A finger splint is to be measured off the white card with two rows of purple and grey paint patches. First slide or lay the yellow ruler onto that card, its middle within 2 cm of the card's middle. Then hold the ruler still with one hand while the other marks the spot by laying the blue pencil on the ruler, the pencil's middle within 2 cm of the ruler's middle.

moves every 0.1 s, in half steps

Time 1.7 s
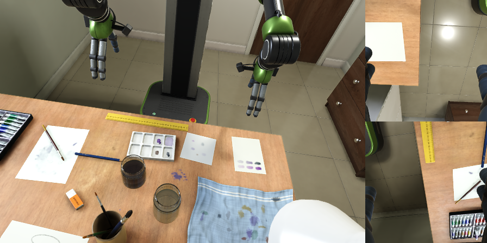C547 R455605406500600500485500401126t500425646i512574647m488574647e457519470 L574629403500600500515500599126t500575645i512426647m488426647e571534463

R499496508 L499496506
hold
hold
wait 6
Rt500501500i500499500m500499500 Lt500499500i500501500m500501500
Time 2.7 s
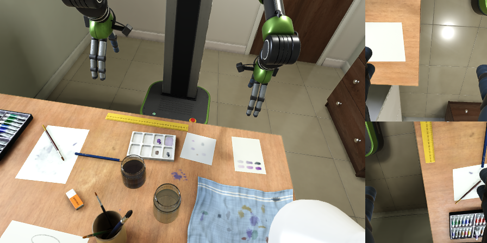C547 R455605406500600500485500401126t500425646i512574647m488574647e457518470 L574629403500600500515500599126t500575645i512426647m488426647e571533463

R499494506498504498500t500509500i500491500m500491500 L491498506498508498500t500491500i500509500m500509500
R498492502497508494500t500512500i500488500m500488500 L478500503496518499500t500488500i500512500m500512500
R495488497494518491500t500511500i500489500m500489500 L456506503493534497500t500489500i500511500m500511500
R492482489494526485500t500510499i500490499m500490499 L438508502491550497500t500489500i500511500m500511500
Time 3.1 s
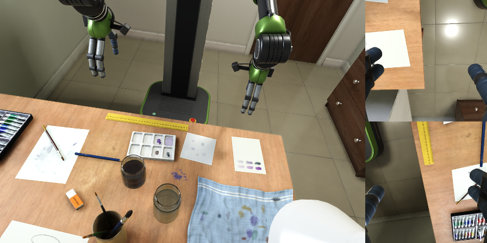C547 R455605405503600498479499402106t500438646i512561647m488561647e456519470 L570630403501600498528502596107t500563646i512439647m488439647e569536465

R489480483491534481500t500511500i500489500m500489500 L421514502489562496500t500489500i500511500m500511500
R486478478489538480500t500511500i500489500m500489500 L415516501487566496500t500489500i500511500m500511500
R488478476487540480500t500512500i500488500m500488500 L415518503486568498500t500489500i500511500m500511500
R488480476485540480500t500511500i500489500m500489500 L415518503486568500500t500489497i500511496m500511496
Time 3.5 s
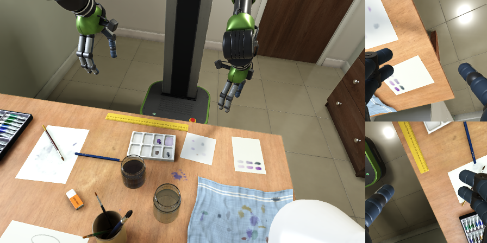C547 R453601399514599490457497410078t500452646i512547647m488547647e450521472 L556633402500600490563507578080t500549646i512452647m488452647e560542472

R490480473483540480500t500511500i500489500m500489500 L418518505486570502500t500489493i500511492m500511492
R491482469483542480500t500511500i500488500m500488500 L418518505486570502500t500488487i500513486m500513486
R490484465481542481500t500512500i500488500m500488500 L420518505486570504500t500488486i500512487m500512487
R490484463479542483500t500512500i500488500m500488500 L420520505486568504500t500489491i500511492m500511492
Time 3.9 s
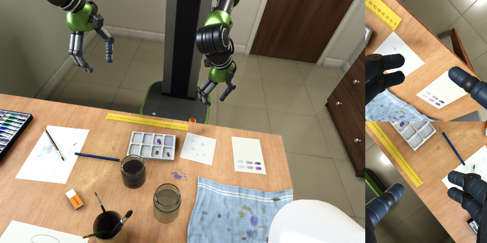C547 R451599393521595475435494424051t500465646i512533647m488533647e446527476 L541637402493598484589513544047t500533632i512469632m488469632e554548480

R490486461477542485500i500492500m500492500 L420520507489568506500t500498500i500500499m500500499
R489486459477542485500t500508498i500493499m500493499 L418518509489568508500t500492495i500506497m500506497
R491486457476542488500t500504500i500497500m500497500 L421518511489568510500t500499498i500502499m500502499
R491488455476542488500t500508498i500494499m500494499 L420518509489568510500t500497497i500506497m500506497
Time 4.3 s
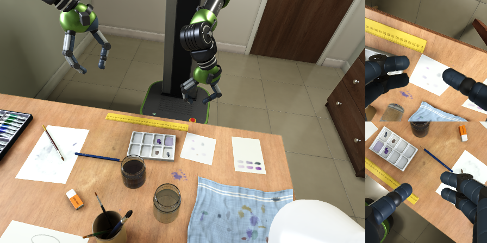C547 R449597385519589458418491444035t500474645i512526647m488526647e444533482 L526640403482597483598519504037t500528629i512474630m488474630e550551486

R492490453474542490500t500516496i500488497m500488497 L423520510492570511500t500500501i500500501m500500501
R492492451472542492500t500503499i500497499m500497499 L421520511492570511500
R492494449473542494500t500495502i500502501m500502501 L421520513494568513500
R494492446473542496500 L421520513496568513500
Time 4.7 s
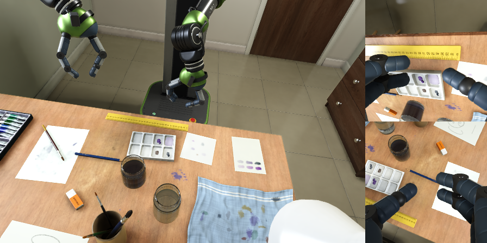C547 R447595375511580441406489468027t500478645i512522646m488522646e445538486 L512644405470595490590525463037t500527630i512474631m488474631e548552489

R494494448475540498500 L425518512496566515500
R495494454478534499500 L429516513498562512500
R495496466482526501500 L445514513498550511500
R499498478488516502500 L461508508499536508500
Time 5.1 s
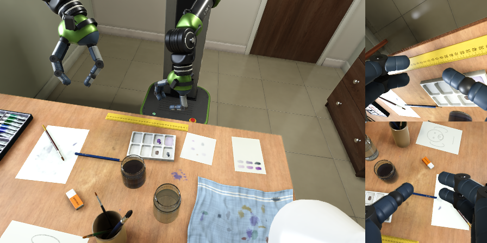C547 R446595367498572431402487488031t500475646i512523647m488523647e447540488 L500647407462592501569530434037t500527630i512474631m488474631e544549486

R500498490494508501500 L481504507
L492498503
hold
hold
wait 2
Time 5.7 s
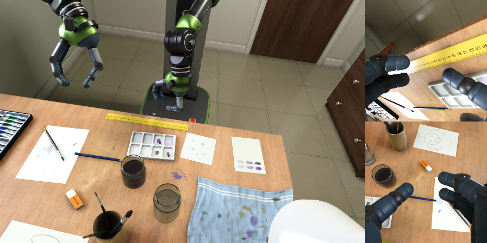C547 R446595366497571430401486491031t500475646i512523647m488523647e448541488 L498648407460592503565531431037t500527630i512474631m488474631e543547484

hold
R503496506 L503496506
hold
hold
L503496504500502500500
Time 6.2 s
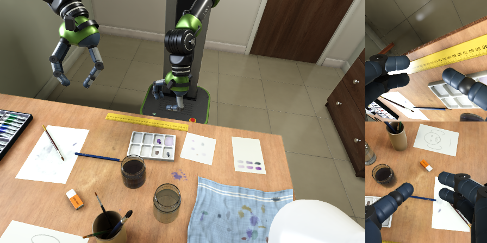C547 R446595366497571430401486490031t500475646i512523647m488523647e448541488 L498648407460592504565531431037t500527630i512474631m488474631e544548485

L503496504
hold
R500496502
hold
L502496502
Re499504496 Le500508502
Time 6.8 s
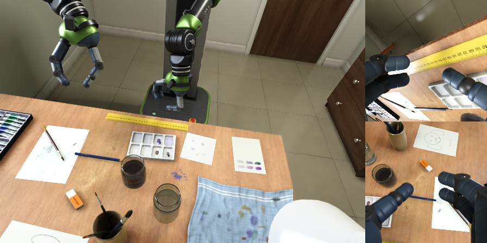C547 R446594366497571430401486490031t500475646i512523647m488523647e448541488 L498648407460592504565531430037t500527630i512474631m488474631e544548485

hold
Re500514498 Le505522507
Le505524507
Re500520498 Le506530511
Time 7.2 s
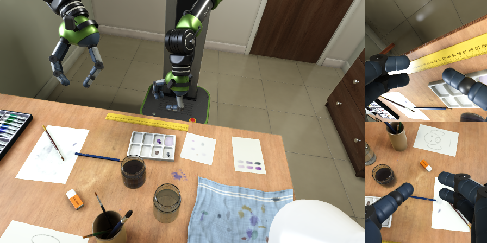C547 R446595366497571430401486490031t500475646i512523647m488523647e448544488 L498648407460592504565531430037t500527630i512474631m488474631e545552487

Re500520498 L501496504e506530509
R503496504e500522498 Le506532509
Re500524498 Le506534509
Re499528496 Le506538509
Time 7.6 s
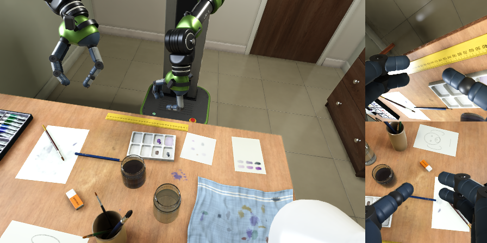C547 R446594366497571430401486491031t500475646i512523647m488523647e448548489 L498647407460592504565531430037t500527630i512474631m488474631e546559490

Re499530496 Le506542509
Re499532496 Le506544509
Re499534494 Le505546507
Re499536494 Le505546507
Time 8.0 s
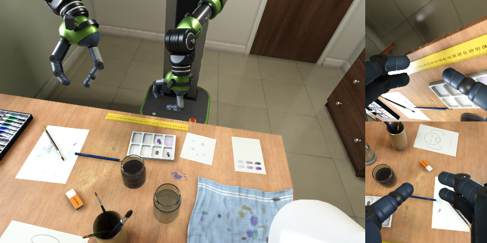C547 R446594366497571430401486490031t500475646i512523647m488523647e448555489 L498647408460592504565531430037t500527630i512474631m488474631e548567492

Re499538494 Le503548506
Re499538492 Le503550506
Re498540490 Le503552504
Re498540490 Le503552504
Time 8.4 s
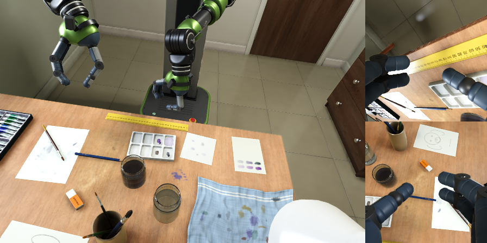C547 R446594366497571430401486491031t500475646i512523647m488523647e448562488 L498647408460592504565531430037t500527630i512474631m488474631e549576494

Re498540490 Le502552502
Re498540488 Le500552500
Re498540488 Le500552498
Re498540486 Le500552498
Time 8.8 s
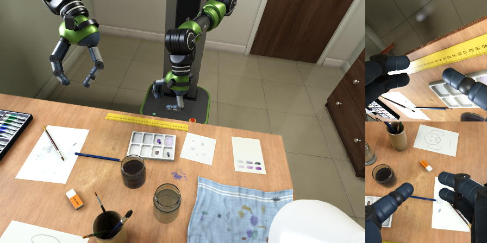C547 R446594366497571430401486490031t500475646i512523647m488523647e448570487 L498647408460592504565531430037t500527630i512474631m488474631e549586495

R500496502e498538486 Le499550496
Re498536486 Le497550496
Re498536486 Le497548494
Re497536484 Le497548492
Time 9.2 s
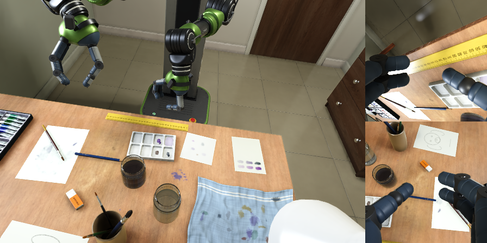C547 R446594366497571430401486491031t500475646i512523647m488523647e447577485 L498647408460592504565531430037t500527630i512474631m488474631e549595495

Re497536484 Le497548492
Re497534484 Le496548490
Re497534484 Le494546489
R502498502e497532484 Le494546489
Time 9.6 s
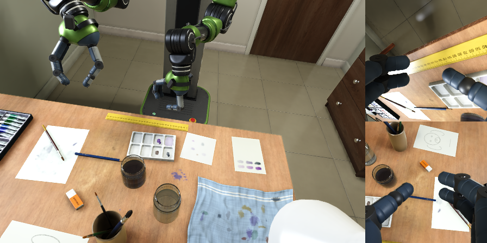C547 R446594366497571430401486491031t500475646i512523647m488523647e447584483 L498647408460592504565531430037t500527630i512474631m488474631e549604494

Re497532484 Le494544489
Re497530482 Le494544487
Re497530482 Le494544487
Re497530482 Le494544485
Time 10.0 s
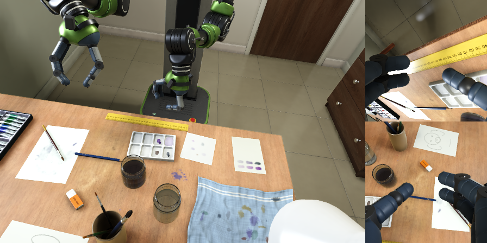C547 R446594366497571430401486490031t500475646i512523647m488523647e446590480 L498647408460592504565531430037t500527630i512474631m488474631e548612492

Re497530482 Le494542485
Re497528482 Le492542485
Re497528482 Le491540483
Re497526482 Le491540483
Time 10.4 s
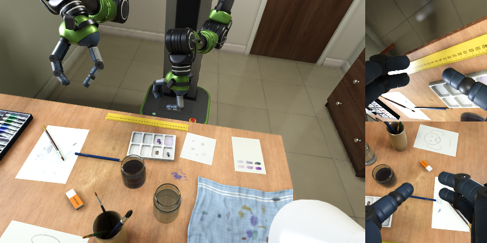C547 R446594366497571430401486491031t500475646i512523647m488523647e446595477 L498647408460592504565531430037t500527630i512474631m488474631e547620490

Re497526482 Le491540483
Re497526482 Le491538481
Re497524482 Le491538481
Re497522482 Le491536481
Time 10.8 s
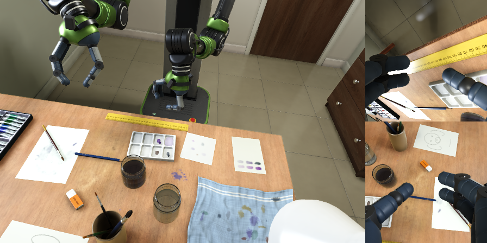C547 R446594366497571430401486491031t500475646i512523647m488523647e445600474 L498647408460592504565531430037t500527630i512474631m488474631e545627488

Re498520486 Le491532483
Re498516486 Le494526485
Re498514488 Le494522487
R500500502e498514490 L502500502e494520487
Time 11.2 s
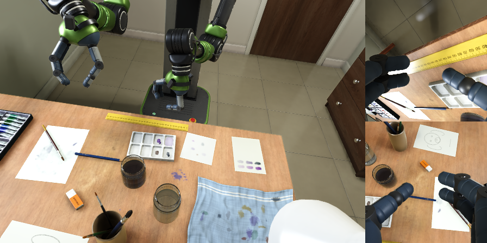C547 R446594366497571430401486491031t500475646i512523647m488523647e445603472 L498647408460592504565531430037t500527630i512474631m488474631e544632485

Re498512490 Le494518487
Re498510490 Le494516489
Re499510492 Le494514491
L500500502
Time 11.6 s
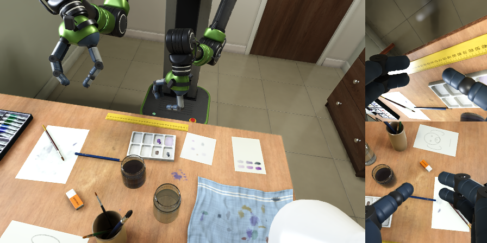C547 R446594366497571430401486491031t500475646i512523647m488523647e444605470 L499647407460592504565531430037t500527630i512474631m488474631e543635483

R503500504e499506496 Le497510492
Re499506496
hold
hold
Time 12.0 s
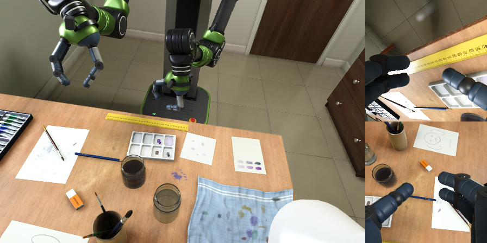C547 R446594366497571430401486490031t500475646i512523647m488523647e444606470 L498647407460592504565531430037t500527630i512474631m488474631e543637482

hold
hold
L494502501499506496500
L486504498499514494500
L468508493496528486500
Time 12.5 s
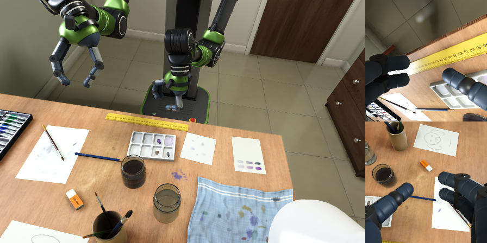C547 R446594366497571430401486490031t500475646i512523647m488523647e444606470 L497648407462592505563530428037t500527630i512474631m488474631e542637482

L454512491493542483500
L442514489490552477500
L437516488490556477500
L435514488486556478500
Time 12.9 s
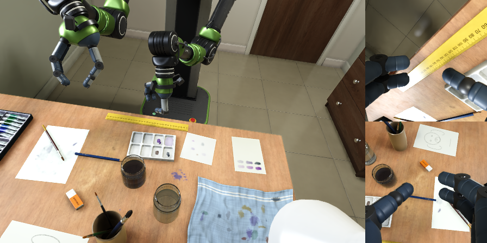C547 R446594366497571430401486490031t500475646i512523647m488523647e444606470 L489650405476596510543520412037t500527630i512474631m488474631e535632480

L435516488484556478500
L433516488482556478500
L433520488480556479500
L438532490481554483500
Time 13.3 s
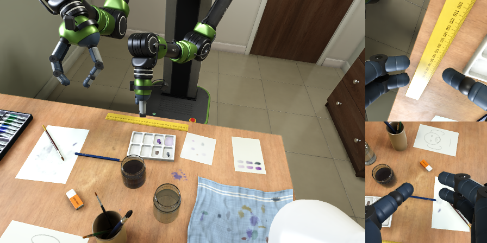C547 R446594366497571430401486490031t500475646i512523647m488523647e444606470 L477653403492599507513508401037t500527630i512474631m488474631e528628481

R502498502 L444546493481548485500
L463548496486534490500
L480540499491518495500
L494526501
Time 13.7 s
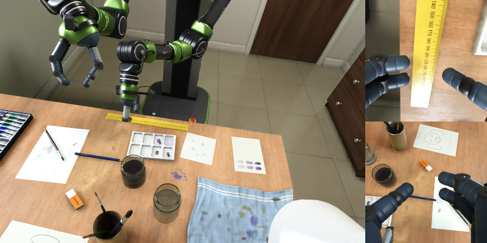C547 R446594366497571430401486490031t500475646i512523647m488523647e444606470 L470661401501600499490499400037t500527630i512474631m488474631e525628483

hold
hold
hold
hold
L502500502500502502500
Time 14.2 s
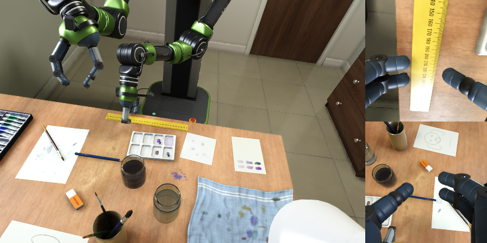C547 R446594366497571430401486490031t500475646i512523647m488523647e444606470 L469663401500600498490498401037t500527630i512474631m488474631e525629484

L503504504
L505510503
L503512504498502500500
L502512502
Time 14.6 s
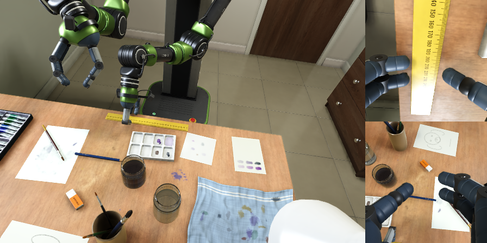C547 R446594366497571430401486490031t500475646i512523647m488523647e444606470 L469665401500600498488498401037t500527630i512474631m488474631e526630484

L500512502
L502512502
L502514502
L502512502
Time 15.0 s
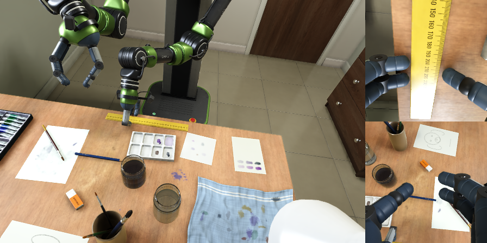C547 R446594366497571430401486490031t500475646i512523647m488523647e444606470 L469666401500600498488498401037t500527630i512473631m488474631e526630485

L502498502
Lt500501500
hold
hold
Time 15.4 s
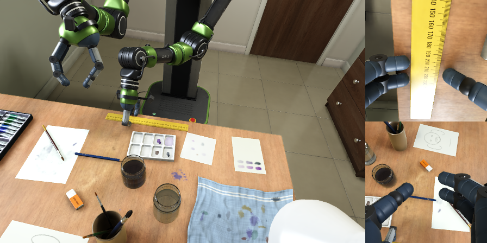C547 R446595366497571430401486490031t500475646i512523647m488523647e444606470 L469666401500600498488498401037t500528629i512474631m488474631e526630485

hold
hold
Lt500495500i500505500m500505500
hold
Lt500495500i500505500m500505500
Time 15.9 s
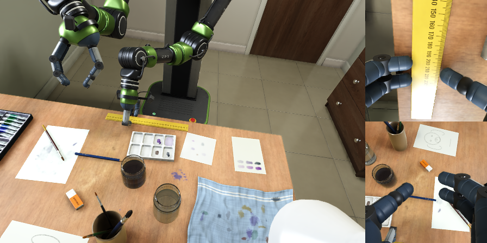C547 R446594366497571430401486490031t500475646i512523647m488523647e444606470 L469666401500600498488498401030t500524629i512477631m488477631e526630485

Lt500495500i500505500m500505500
Lt500495500i500505500m500505500
Lt500495500i500501500m500505500
Lt500495500m500500499
L502502502t500497498i500503498m500503498
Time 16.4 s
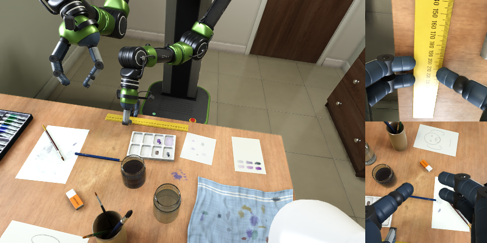C547 R446594366497571430401486490031t500475646i512523647m488523647e444606470 L469666401500600498488498401023t500520630i512479631m488480632e526630485

L502504502t500495496i500506497m500506497
Lt500492495i500509496m500509496
L502502502i500508497
Lm500508497
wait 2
R502504500 L502496502502500500500
R504514497 L502488502
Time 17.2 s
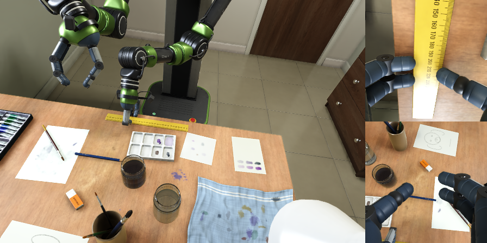C547 R446595366497571430401486490031t500475646i512523647m488523647e444606470 L469666401500600498488498401023t500520629i512480631m488480631e526630485

R505532493 L502464500
R507550491 L508440499500498500500
R508568487 L537430488500496500500
R508580485 L571436477500492500500
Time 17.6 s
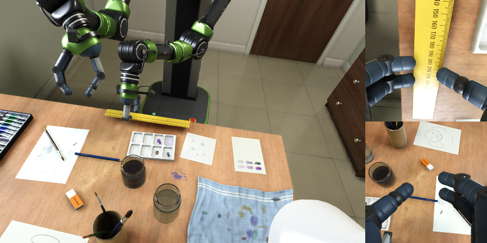C547 R446602364497571430401486490031t500475646i512523647m488523647e445609471 L471658401500600498489498401023t500520629i512480631m488480631e526629483

R507586483 L600456464500490500500
R509590482 L613474458500490500500
R509590482 L619488457500490500500
R509590482 L619494457500488500500
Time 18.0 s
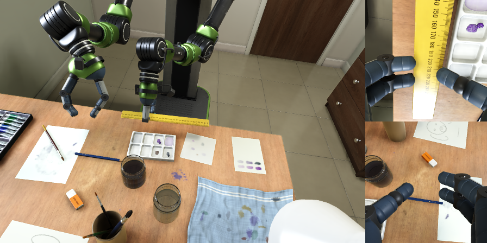C547 R447618361497571430401486490031t500475646i512523647m488523647e446615474 L489653394500600498495498400023t500520629i512480631m488480631e534630479

R507590483 L619496459500488500500
R507590481 L619498459500488498500
R507590481 L619498457500488498500
R507590483 L619500457500488498500
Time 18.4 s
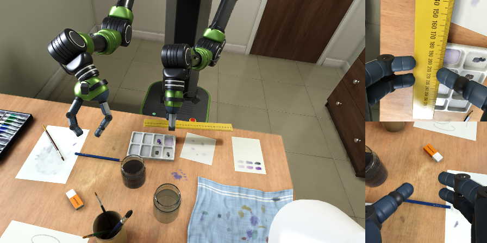C547 R448634357497571430401486490031t500475646i512523647m488523647e448618476 L509652386500600499502499400023t500520629i512480631m488480631e542632476

R507590483 L621500457500488500500
R508586485 L621498457500490500500
R506578487 L619498457500490500500
R505568491 L619498457500488498500
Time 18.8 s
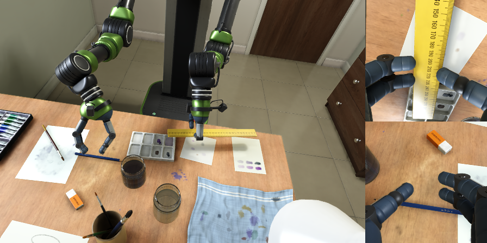C547 R450650354497571430401486490031t500475646i512523647m488523647e448618476 L530653378500600499509499400023t500520629i512480631m488480631e551632473

R503550495 L619500459500488500500
R502532498 L619502459500488500500
R500516500 L617512459500488500500
L609524460498490498500
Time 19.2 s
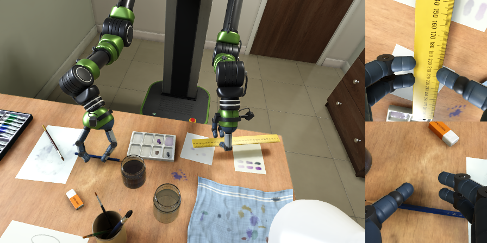C547 R450657352497571430401486490031t500475646i512523647m488523647e449618476 L551654371500600499516499401023t500520629i512480631m488480631e560630468

R500498502 L582542471498492498500
L552554484
L523554494
L508542501
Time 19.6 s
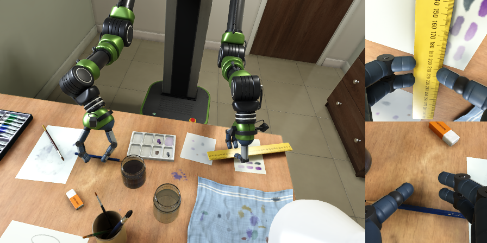C547 R450657352497571430401486490031t500475646i512523647m488523647e449618476 L562662367500600499519499402023t500520629i512480631m488480631e565630468

L500526502
L500514502
hold
hold
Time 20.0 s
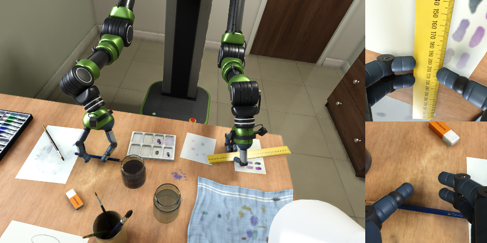C547 R450657352497571430401486490031t500475646i512523647m488523647e449618476 L562666367501600499519499402023t500520629i512480631m488480631e565631469

hold
L498498502
hold
L496498503
L496498501
hold
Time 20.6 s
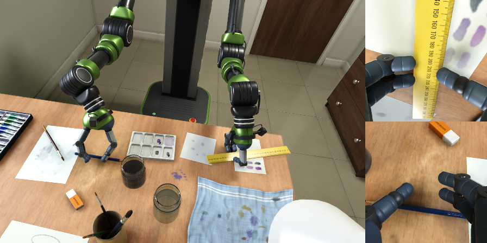C547 R450657352497571430401486490031t500475646i512523647m488523647e449618476 L562666367501600499519498402023t500520629i512480631m488480631e565631469

hold
hold
R503502508512502500500 Lt500493497i500506498m500506498
R504508510522504499500 Lt500497499i500502499m500502499
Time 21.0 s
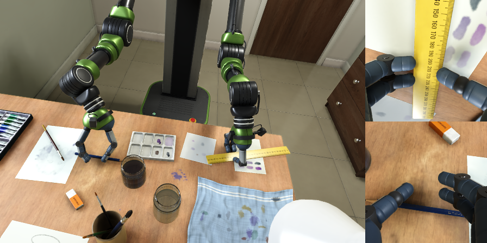C547 R450658353496574432401487491031t500475646i512523647m488523647e449617475 L562666366501600499519498402023t500520629i512480631m488480631e565630469

R503514508520504499500 Lt500501500i500499500m500499500
R503516508 Lt500502500i500498500m500498500
R502514510 Lt500504500i500496500m500496500
R502508514 Lt500505500i500495500m500495500
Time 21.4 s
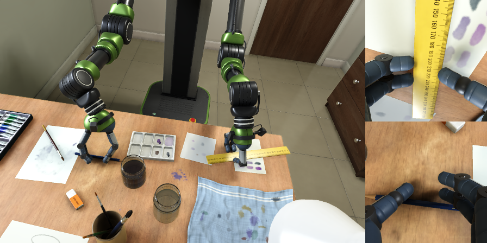C547 R450661354496578438401488491031t500475646i512523647m488523647e449613473 L562666366501600499519498402028t500523629i512478631m488478631e565630469

R499502518500506500500 Lt500505500i500495500m500495500
R496498523500514500500
R493500530500524500500
R489498534500532500500
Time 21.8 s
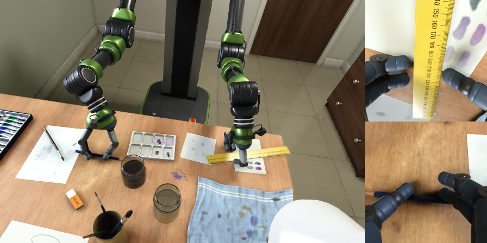C547 R449661358490578439401488500031t500475646i512523647m488523647e450620477 L562666366501600499519498402036t500527629i512474631m488474631e565630469

R488498540500534500500
R488496542500530500500
R489498544
R489498544
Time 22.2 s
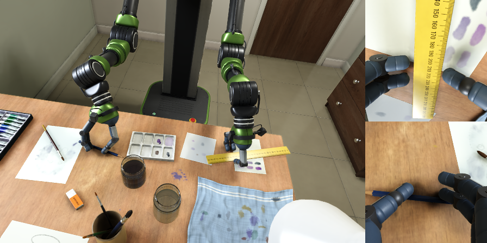C547 R447661365481578441402488516031t500475646i512523647m488523647e452629484 L562666366501600499519499402037t500527629i512473631m488474631e565630469

R487500547500504500500
R487498545
R487498545
R489498544
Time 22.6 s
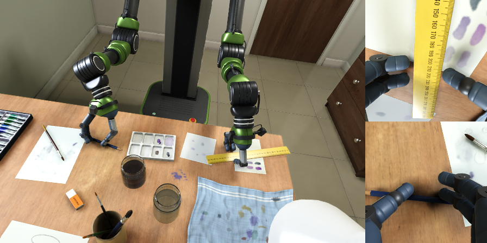C547 R445661372480578441402488517031t500475646i512523647m488523647e452635491 L562666366501600499519498402037t500527629i512473631m488474631e565630469

R489498546
R491498544
R489500544
R489498544
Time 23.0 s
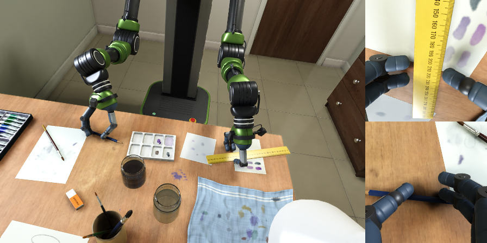C547 R443661380480578441402488517031t500475646i512523647m488523647e452640497 L562666366501600499519498402037t500527629i512473631m488474631e565630469

R489498546
R489498544
R490498540
R491500534
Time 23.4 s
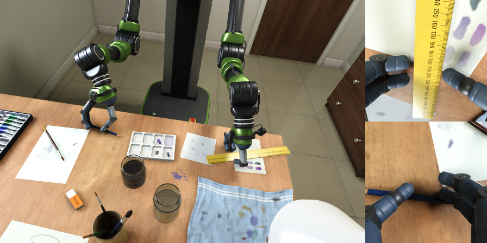C547 R441661387480578441402488517031t500475646i512523647m488523647e451644502 L562666366501600499519498402037t500527629i512473631m488474631e565630469

R494500525
R497500517
R497496505
R495494495
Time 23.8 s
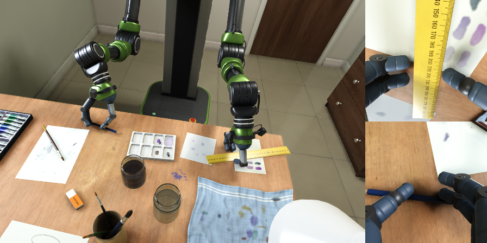C547 R440661389480578441402488517031t500475646i512523647m488523647e451645505 L562666366501600499519498402037t500527629i512473631m488474631e565630469

R495492493
hold
R500496500
hold
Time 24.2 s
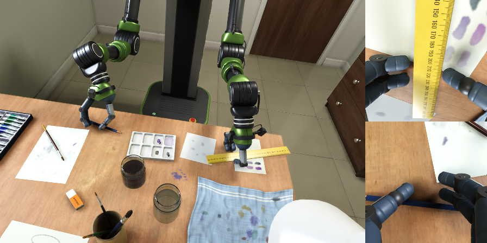C547 R440660388480578441402488517031t500475646i512523647m488523647e451645503 L562666366501600499519498402037t500527629i512473631m488474631e565630469

hold
hold
hold
R500500500
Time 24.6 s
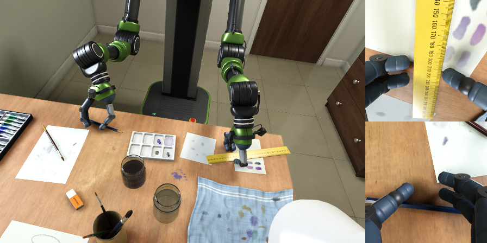C547 R440660388480578441402488517031t500475646i512523647m488523647e451645503 L562666366501600499519498402037t500527629i512473631m488474631e565630469

L502498502
hold
hold
hold
R500496502 L500494502
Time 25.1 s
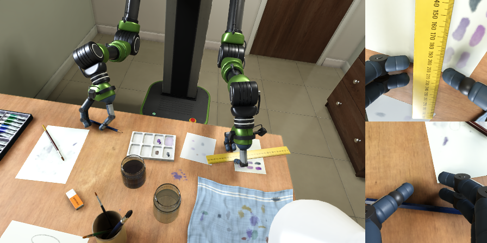C547 R440660388480578441402488517031t500475646i512523647m488523647e451644503 L562666366501600499519498402037t500527629i512473631m488474631e565630469

R500494502 L498484502
R500488502 L496458503
R498482500 L487436506t500496500i500505499m500505499
R493476493505508493500 L453430511500506500500t500495500i500506499m500506499
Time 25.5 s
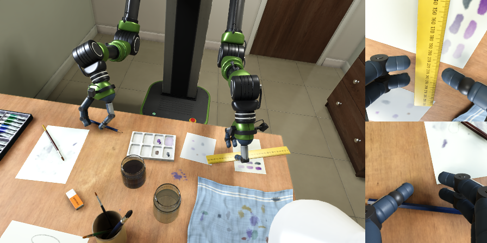C547 R440658388480578441402488517031t500475646i512523647m488523647e451644503 L561659367501600498519498402033t500525629i512476631m488476631e565629468

R485474484510516486500 L414442522500512500500t500495500
R480476477513524480500 L385462526498518500500t500495500i500505500m500505500
R477480471514528475500 L373478530498518500500t500497500i500502500m500502500
R475484470514530473500 L369490531498518500500t500498499i500502500m500502500
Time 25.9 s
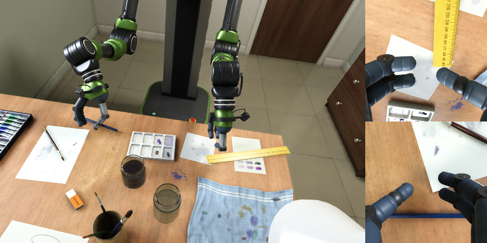C547 R437655384482585451405498530031t500475646i512523647m488523647e448639496 L541652371501600497510497401023t500520629i512480630m488481630e557629468

R475486468514530472500 L367494531498518500500t500498500i500503500m500502500
R473486468514530472500 L367496531498520500500t500497499i500502499m500502499
R475486468511530470500 L367498531498520500500t500494497i500504498m500504498
R475486468509528468500 L369498531498520502500t500499500i500501500m500501500
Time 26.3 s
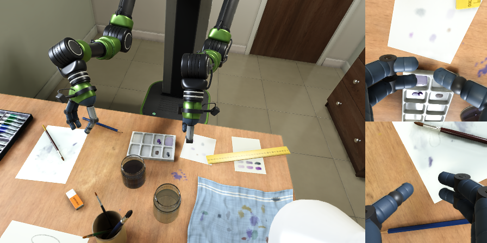C547 R432653378490591460413511547031t500475646i512523647m488523647e444632489 L518652376500600496498496400015t500516628i512484629m488484629e548629471

R473488470507528468500 L369498531498518502500t500498499i500502500m500502500
R471488468507528468500 L369498531496518503500t500502502i500499501m500499501
R473488468505528467500 L369496531496518501500
R470486466503526465500 L369498531496520501500i500499501m500499501
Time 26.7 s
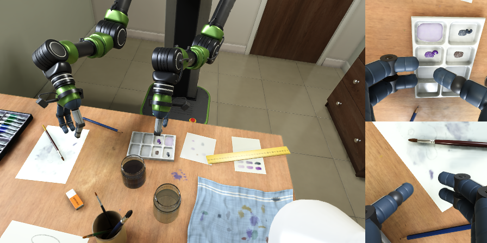C547 R427652372503594465425525562031t500475646i512523647m488523647e439625483 L495652381499600494487494401017t500517629i512483630m488483630e538627473

R471486468501526465500 L369498531498520500500
R471486468499526466500 L369498531498520502500
R473488468499524466500 L369498531498518502500
R475488470497522468500 L371504531496518503500
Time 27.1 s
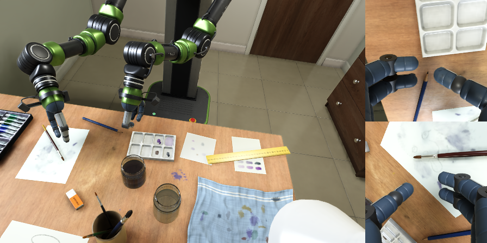C547 R422650366517592464442539572031t500475646i512523647m488523647e434618480 L472652385499600494476493403018t500517629i512483631m488483631e527621474

R478490475496518474500 L373512530496518503500
R485492482495514483500 L381526529496518503500
R492494489496510488500 L393536527498516502500
R497496494 L426542520498512502500
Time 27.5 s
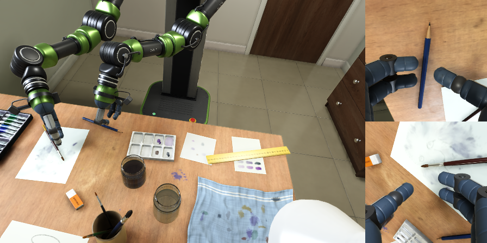C547 R420649363524589460453546575031t500475646i512523647m488523647e431614478 L451657390497600493466492406018t500517629i512483631m488483631e517613475

L457540513
L485528506
hold
R503496504
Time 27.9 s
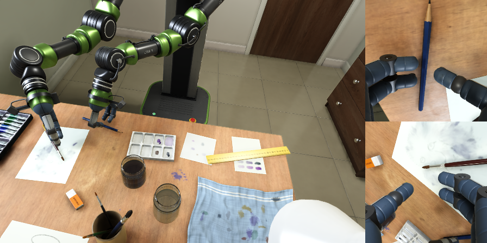C547 R419649362524588460454547575031t500475646i512523647m488523647e431614478 L447662391496600492464491407018t500517629i512483631m488483631e514610476

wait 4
L504496501
R505496503 L506496501
hold
hold
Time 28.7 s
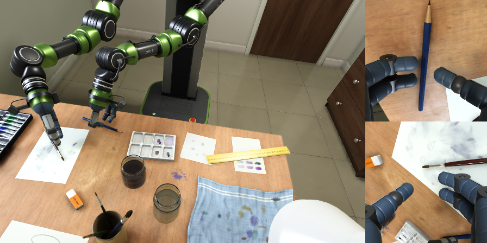C547 R420649362524588460454547575031t500475646i512523647m488523647e431614478 L448662391496600492464491407018t500517629i512483631m488483631e515611476

hold
hold
L503502504
L502508502500498498500
L502512502
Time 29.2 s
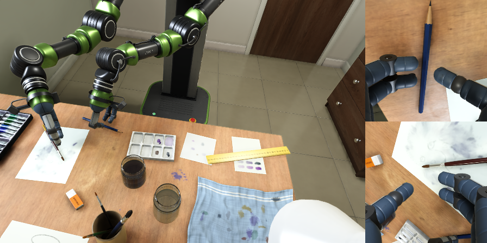C547 R420649362524588460454547575031t500475646i512523647m488523647e431614478 L448663391497600492465492407018t500517629i512483631m488483631e515611476

L500512502
L503512504
L503512504
L505512503
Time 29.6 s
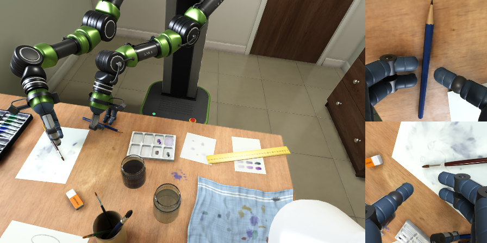C547 R420649362524588460454547575031t500475646i512523647m488523647e431614478 L448665391497600492465492407018t500517629i512483631m488483631e514610476

L504512501
L502512502
L502510502
L503498504
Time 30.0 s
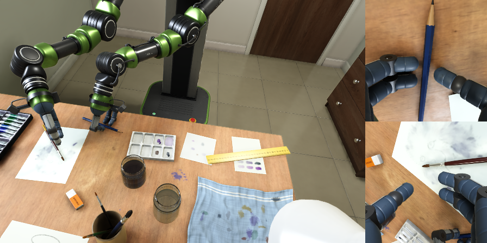C547 R420648363524588460454547575031t500475646i512523647m488523647e431614478 L448667391497600492465491407017t500517629i512483630m488483630e514610475

hold
hold
hold
hold
Li500499501
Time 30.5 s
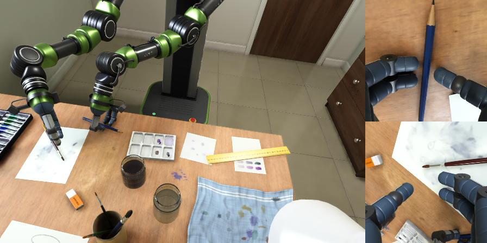C547 R420649362524588460454547575031t500475646i512523647m488523647e431614478 L448666391497600492465492407017t500517629i512483630m488483630e514610476

L502498502t500495500i500504500m500504500
hold
Lt500495500i500505500m500505500
Lt500495500i500505500m500505500
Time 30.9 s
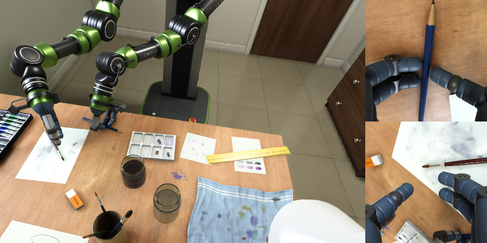C547 R420649362524588460454547575031t500475646i512523647m488523647e431614478 L448667391497600492465492407008t500512629i512488630m488488630e514610476

Lt500495500i500505500m500504500
Lt500495500i500505500m500505500
Lt500500501i500502500m500505500
Lt500498498i500501499m500501499
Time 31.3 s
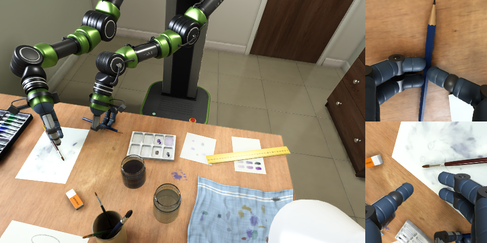C547 R420649362524588460454547575031t500475646i512523647m488523647e431614478 L448666391497600492465492407002t500510630i512491631m488491631e514610476

L502502502t500497497i500502498m500501498
Lt500496497
Lt500496498i500503499m500503499
hold
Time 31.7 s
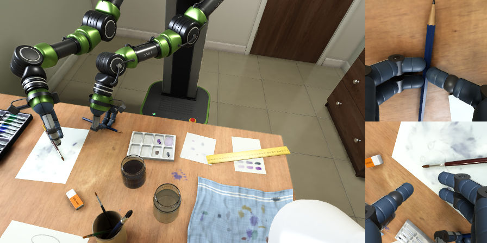C547 R420649362524588460454547575031t500475646i512523647m488523647e431614478 L448667391497600492465492407001t500509629i512491630m488491630e514610475

hold
Lt500497499
L504502501
hold
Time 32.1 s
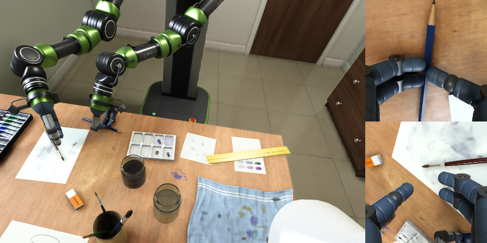C547 R420649362524588460454547575031t500475646i512523647m488523647e431614478 L448667390497600492465491407001t500509629i512491630m488491630e514610475

hold
Rt500508500i500492500m500492500 L505496503
Rt500512500i500488500m500488500 L505488503
Rt500510500i500491500m500491500 L505462503
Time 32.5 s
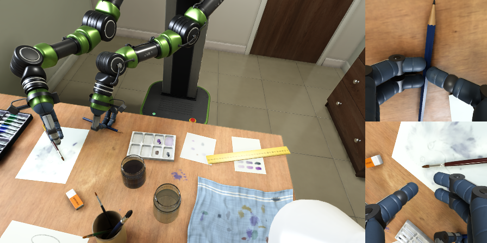C547 R420649362524588460454547575015t500483646i512516647m488516647e431614478 L448666391497600492465492407001t500509629i512491631m488491631e514610476

Rt500508497i500494498m500494498 L512436500498498502500
Rt500503500i500497500m500497500 L544430495500490502500
R505496503t500507497i500494498m500494498 L581440489500484500500
R516496501t500513494i500489496m500489496 L611460484502478500500t500497499i500504498m500504498
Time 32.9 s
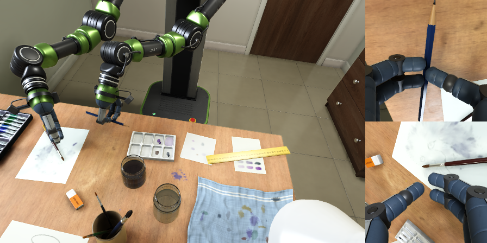C547 R420648362524588460454547575002t500491644i512510645m488510645e431614478 L456655389497600491471491405000t500508629i512491631m488491631e518614476

R535496501t500501500i500499500m500499500 L625474482502476500500
R565494502498500500500t500503499i500497499m500497499 L629486484502476500500t500496498i500505497m500505497
R594492503498500498500t500494503i500504502m500504502 L629492484502476500500
R616488502t500495503i500503502m500503502 L629496484502474498500t500495498i500506497
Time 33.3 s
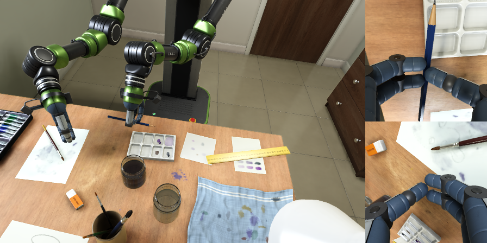C547 R431648362525588459454547575000t500492643i512508645m488508645e436618479 L478653386498600492485492401000t500507628i512491631m488491631e528623476

R626488502496500499500 L631496481502474498500t500495497m500506496
R628488502496500499500 L631498481502474500500
R628490502 L631498481502476500500
R628488502497500496500 L629500482502476500500
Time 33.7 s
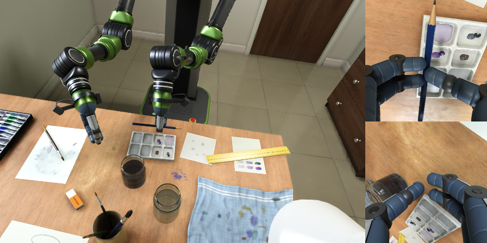C547 R453646362525587458454549574004t500489646i512510647m488510647e446625482 L501653383499600493500493400000t500507628i512491631m488491631e537629476

R630490502497500496500 L629500482502476500500
R630490502495500497500 L629498482502474500500
R630492502 L629498482502474500500
R628494502496500499500 L629498482502474498500t500496499i500507496
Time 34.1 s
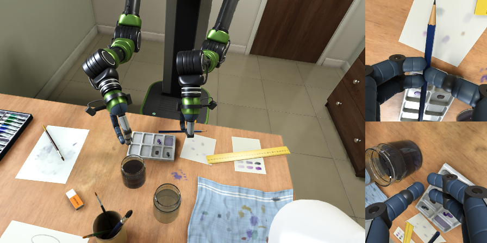C547 R476645362526586456455551573004t500489646i512510647m488510647e456628483 L523653379500600494515494401000t500507628i512491631m488491631e547632475

R628494502 L629498482502476498500
R628496502496500499500 L629500482502476500500
R628496502 L629500484502474500500
R628498502497500496500 L627500484500474500500
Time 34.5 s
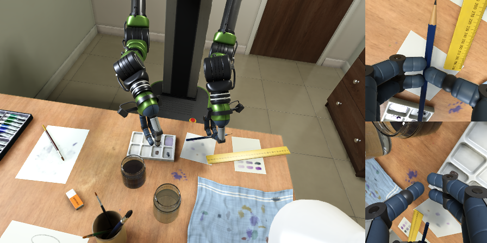C547 R498644362527585455456553572004t500489646i512510647m488510647e466629484 L545653376501600496530496405000t500507629i512492631m488491631e555633473

R628498502497500496500 L627502482500474500500
R626502502495500497500 L627506482500476500500
R626504502 L627510482502476500500
R626506502495500497500 L619522483502476500500
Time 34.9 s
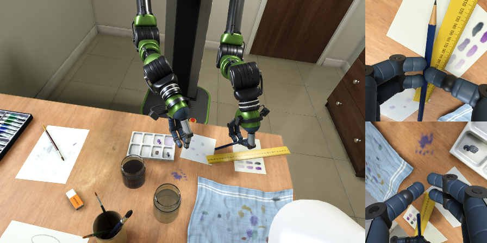C547 R520645362528584453456555571004t500489646i512510647m488510647e476627483 L568655372501600497544496410000t500507629i512492631m488491631e564632471

R626510502 L607530485500478500500
R624520503496500499500 L577536490500484500500
R616528502496500499500 L546534495
R588544504 L518524499500496498500
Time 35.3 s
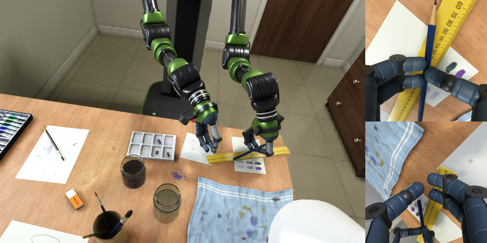C547 R541649362529583451457556570004t500489646i512510647m488510647e486623482 L581661370501600497552497414000t500507629i512492631m488491631e570632470

R555554503
R525554504
R509542503
R501526504
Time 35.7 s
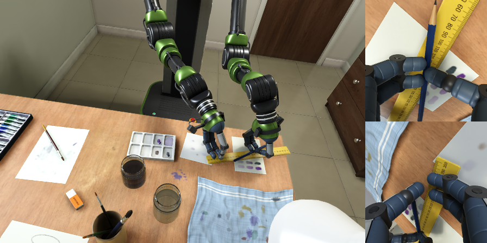C547 R547658362529582451457557570004t500489646i512510647m488510647e490620482 L581662370502600497552497415000t500507629i512492631m488491631e570632470

R498514502 Lt500497499i500507494m500507495
hold
hold
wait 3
R497498505
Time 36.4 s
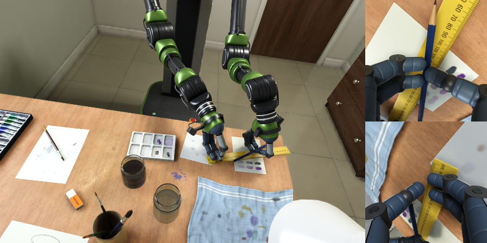C547 R547659362529582451457557570004t500489646i512510647m488510647e490620482 L581662370502600497552497415000t500507629i512492631m488491631e570632470

R495498505 L494496503
hold
R495496505
hold
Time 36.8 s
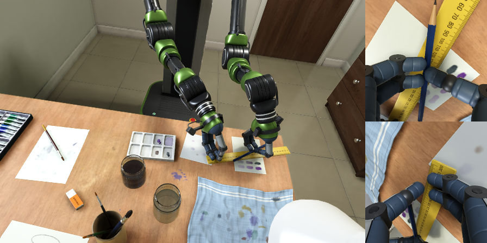C547 R546660362529582451457557570004t500489646i512510647m488510647e490621482 L580662371502600497552497415000t500507629i512492631m488491631e570632470

hold
hold
R500498502
R500502502
R498508502
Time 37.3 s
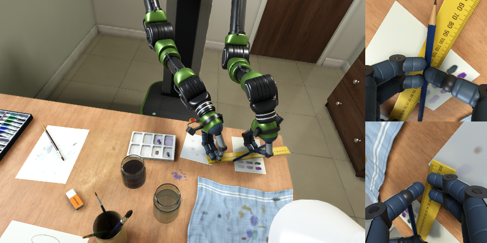C547 R546660362529582451457557570004t500489646i512510647m488510647e490621482 L580662371502600497552497415000t500507629i512492631m488491631e570632470

R498510502
R499510504
R499508504i500501500
Rm500502501
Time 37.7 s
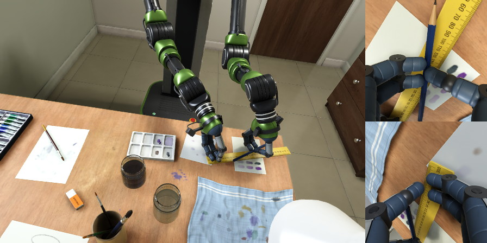C547 R546661362529582451457557570002t500489646i512509646m488508646e490621482 L580662371502600497552497415000t500507629i512492631m488491631e570632470

Rm500503501
R498502502i500503501
Ri500504502m500505502
Ri500505502
Rm500505502 L498498500
R499504504i500505502m500506502
hold
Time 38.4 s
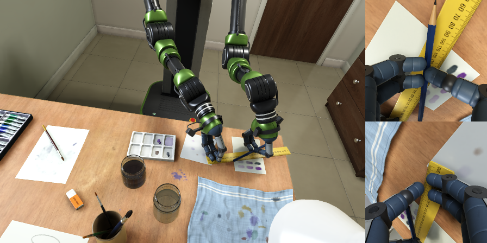C547 R546661362529582451457557570003t500489646i512509646m488509646e490620482 L580662370502600497552497415000t500507629i512492631m488491631e570632470

Ri500505502m500506502 L498500502
R499504504i500505502 L498504502
R499502504m500506502 L498510502
Ri500505502 L498514502i500508494m500508494
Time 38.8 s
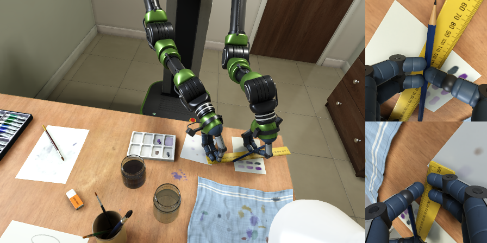C547 R546661362529582451457557570004t500489646i512510646m488510646e490620482 L580663370502600497552497415000t500507629i512492631m488491631e570632470

Ri500506502m500506502 L498514502
Rm500506502 L500510502
Rm500506502 L500506502
hold
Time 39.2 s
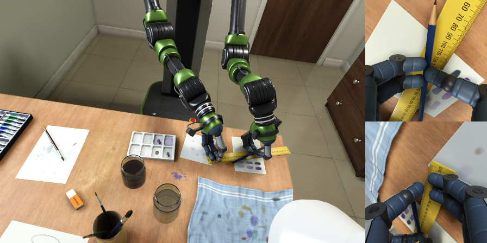C547 R546661362529582451457557570005t500489646i512511647m488511646e490620482 L580665370502600497552497415000t500507629i512492631m488491631e570633471

L498502500
hold
hold
R499502504
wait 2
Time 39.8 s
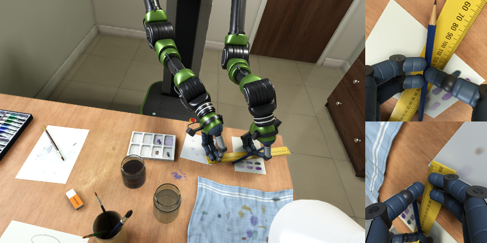C547 R546660362529582451457557570005t500489646i512511647m488511647e490620482 L580665370502600497552497415000t500507629i512492631m488491631e570633471

R497504507i500504502m500505502 Lt500498500i500505496m500505496
Lt500499500i500501499m500501499
Rm500504502 Lt500501500i500499500m500499500
Ri500503501 Lt500503500i500498500m500498500
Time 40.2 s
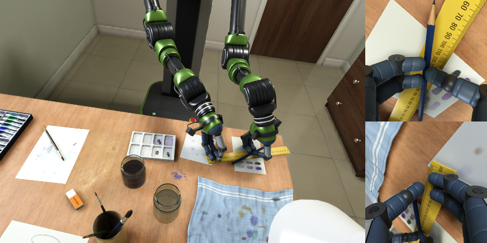C547 R546660362529582451457557570005t500489646i512511647m488511647e490621482 L580665370502600497552497415000t500508629i512491631m488490631e570633471

Lt500504500i500496500m500496500
Lt500507500i500494500m500494500
Rm500504501 Lt500508500
R499504504i500503501 Lt500505501
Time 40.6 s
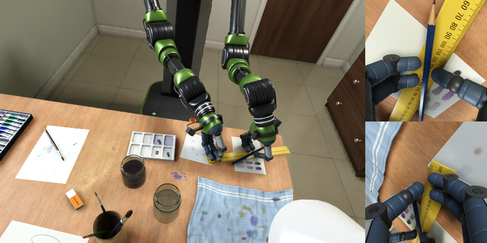C547 R546660362529582451457557570005t500489646i512511647m488511647e490621482 L580665370502600497552497415013t500516629i512485631m488485631e570633471

hold
Rm500504501
hold
Ri500503501
Rm500503501 L498496502
R499504504 L498490502
Ri500502500 L498480502
L498470502
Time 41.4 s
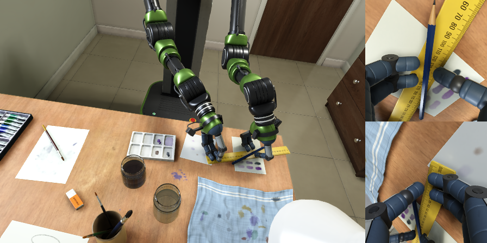C547 R546661362529582451457557570005t500489646i512511647m488511647e490621482 L580664370502600497552497415015t500517630i512484631m488484631e570632470

R499502504 L499458504
R499496504 L499448508
R499486504 L498438514t500505500i500495500m500495500
R499472504i500502501 L499430522t500510500i500490500m500490500
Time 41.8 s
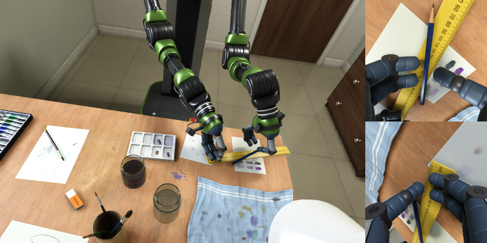C547 R546660362529582451457557570006t500489646i512512647m488512647e490621482 L580656371502600497552496415017t500518630i512484631m488483631e570631469

R497458507i500499500m500501501 L497428531
R495444509m500498500 L498432537
R492438515t500494500i500504500m500503499 L496440539
R491430522t500485500i500513500m500512499 L498452537
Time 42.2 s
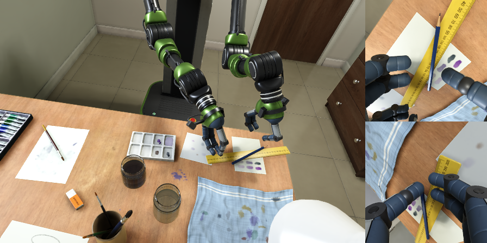C547 R545652363529582451457557570008t500488646i512512647m488513647e489622483 L580645377502600497552496415035t500526630i512475631m488475631e570631469

R488430528t500486500i500513500m500513499 L497464531
R485432533
R483440535
R483452533
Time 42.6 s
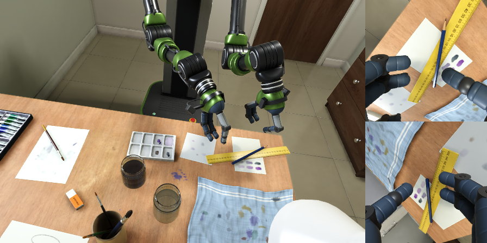C547 R543641368529582451457557570033t500474646i512525647m488525646e488626486 L580640380502600497552497415035t500527630i512475631m488474631e570632470

R486464527 L498496502
R493480517
hold
R499496504
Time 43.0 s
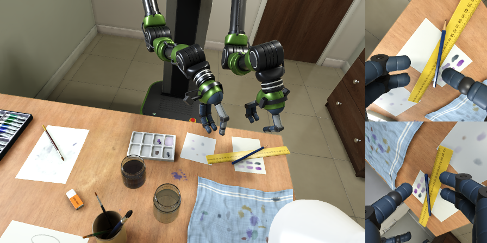C547 R542636371529582451457557570034t500474646i512525647m488526646e487628487 L580640380502600497552497415035t500527630i512475631m488474631e570632470

hold
hold
hold
hold
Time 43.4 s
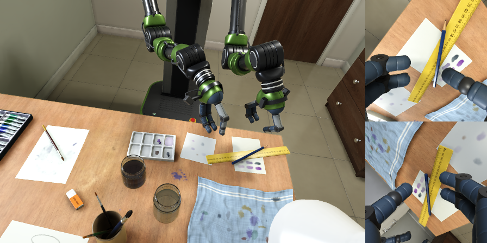C547 R542636371529582451457557570034t500474646i512525647m488526646e487628487 L580640380502600497552497415035t500527630i512475631m488474631e570632470

hold
hold
hold
hold
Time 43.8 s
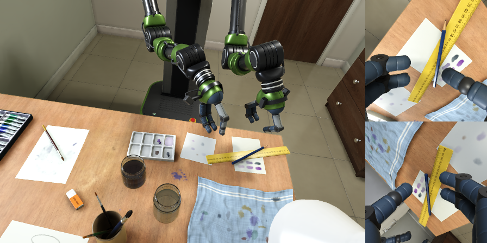C547 R542636371529582451457557570034t500474646i512525647m488526646e487628487 L580640380502600497552497415035t500527630i512475631m488474631e570632470

done
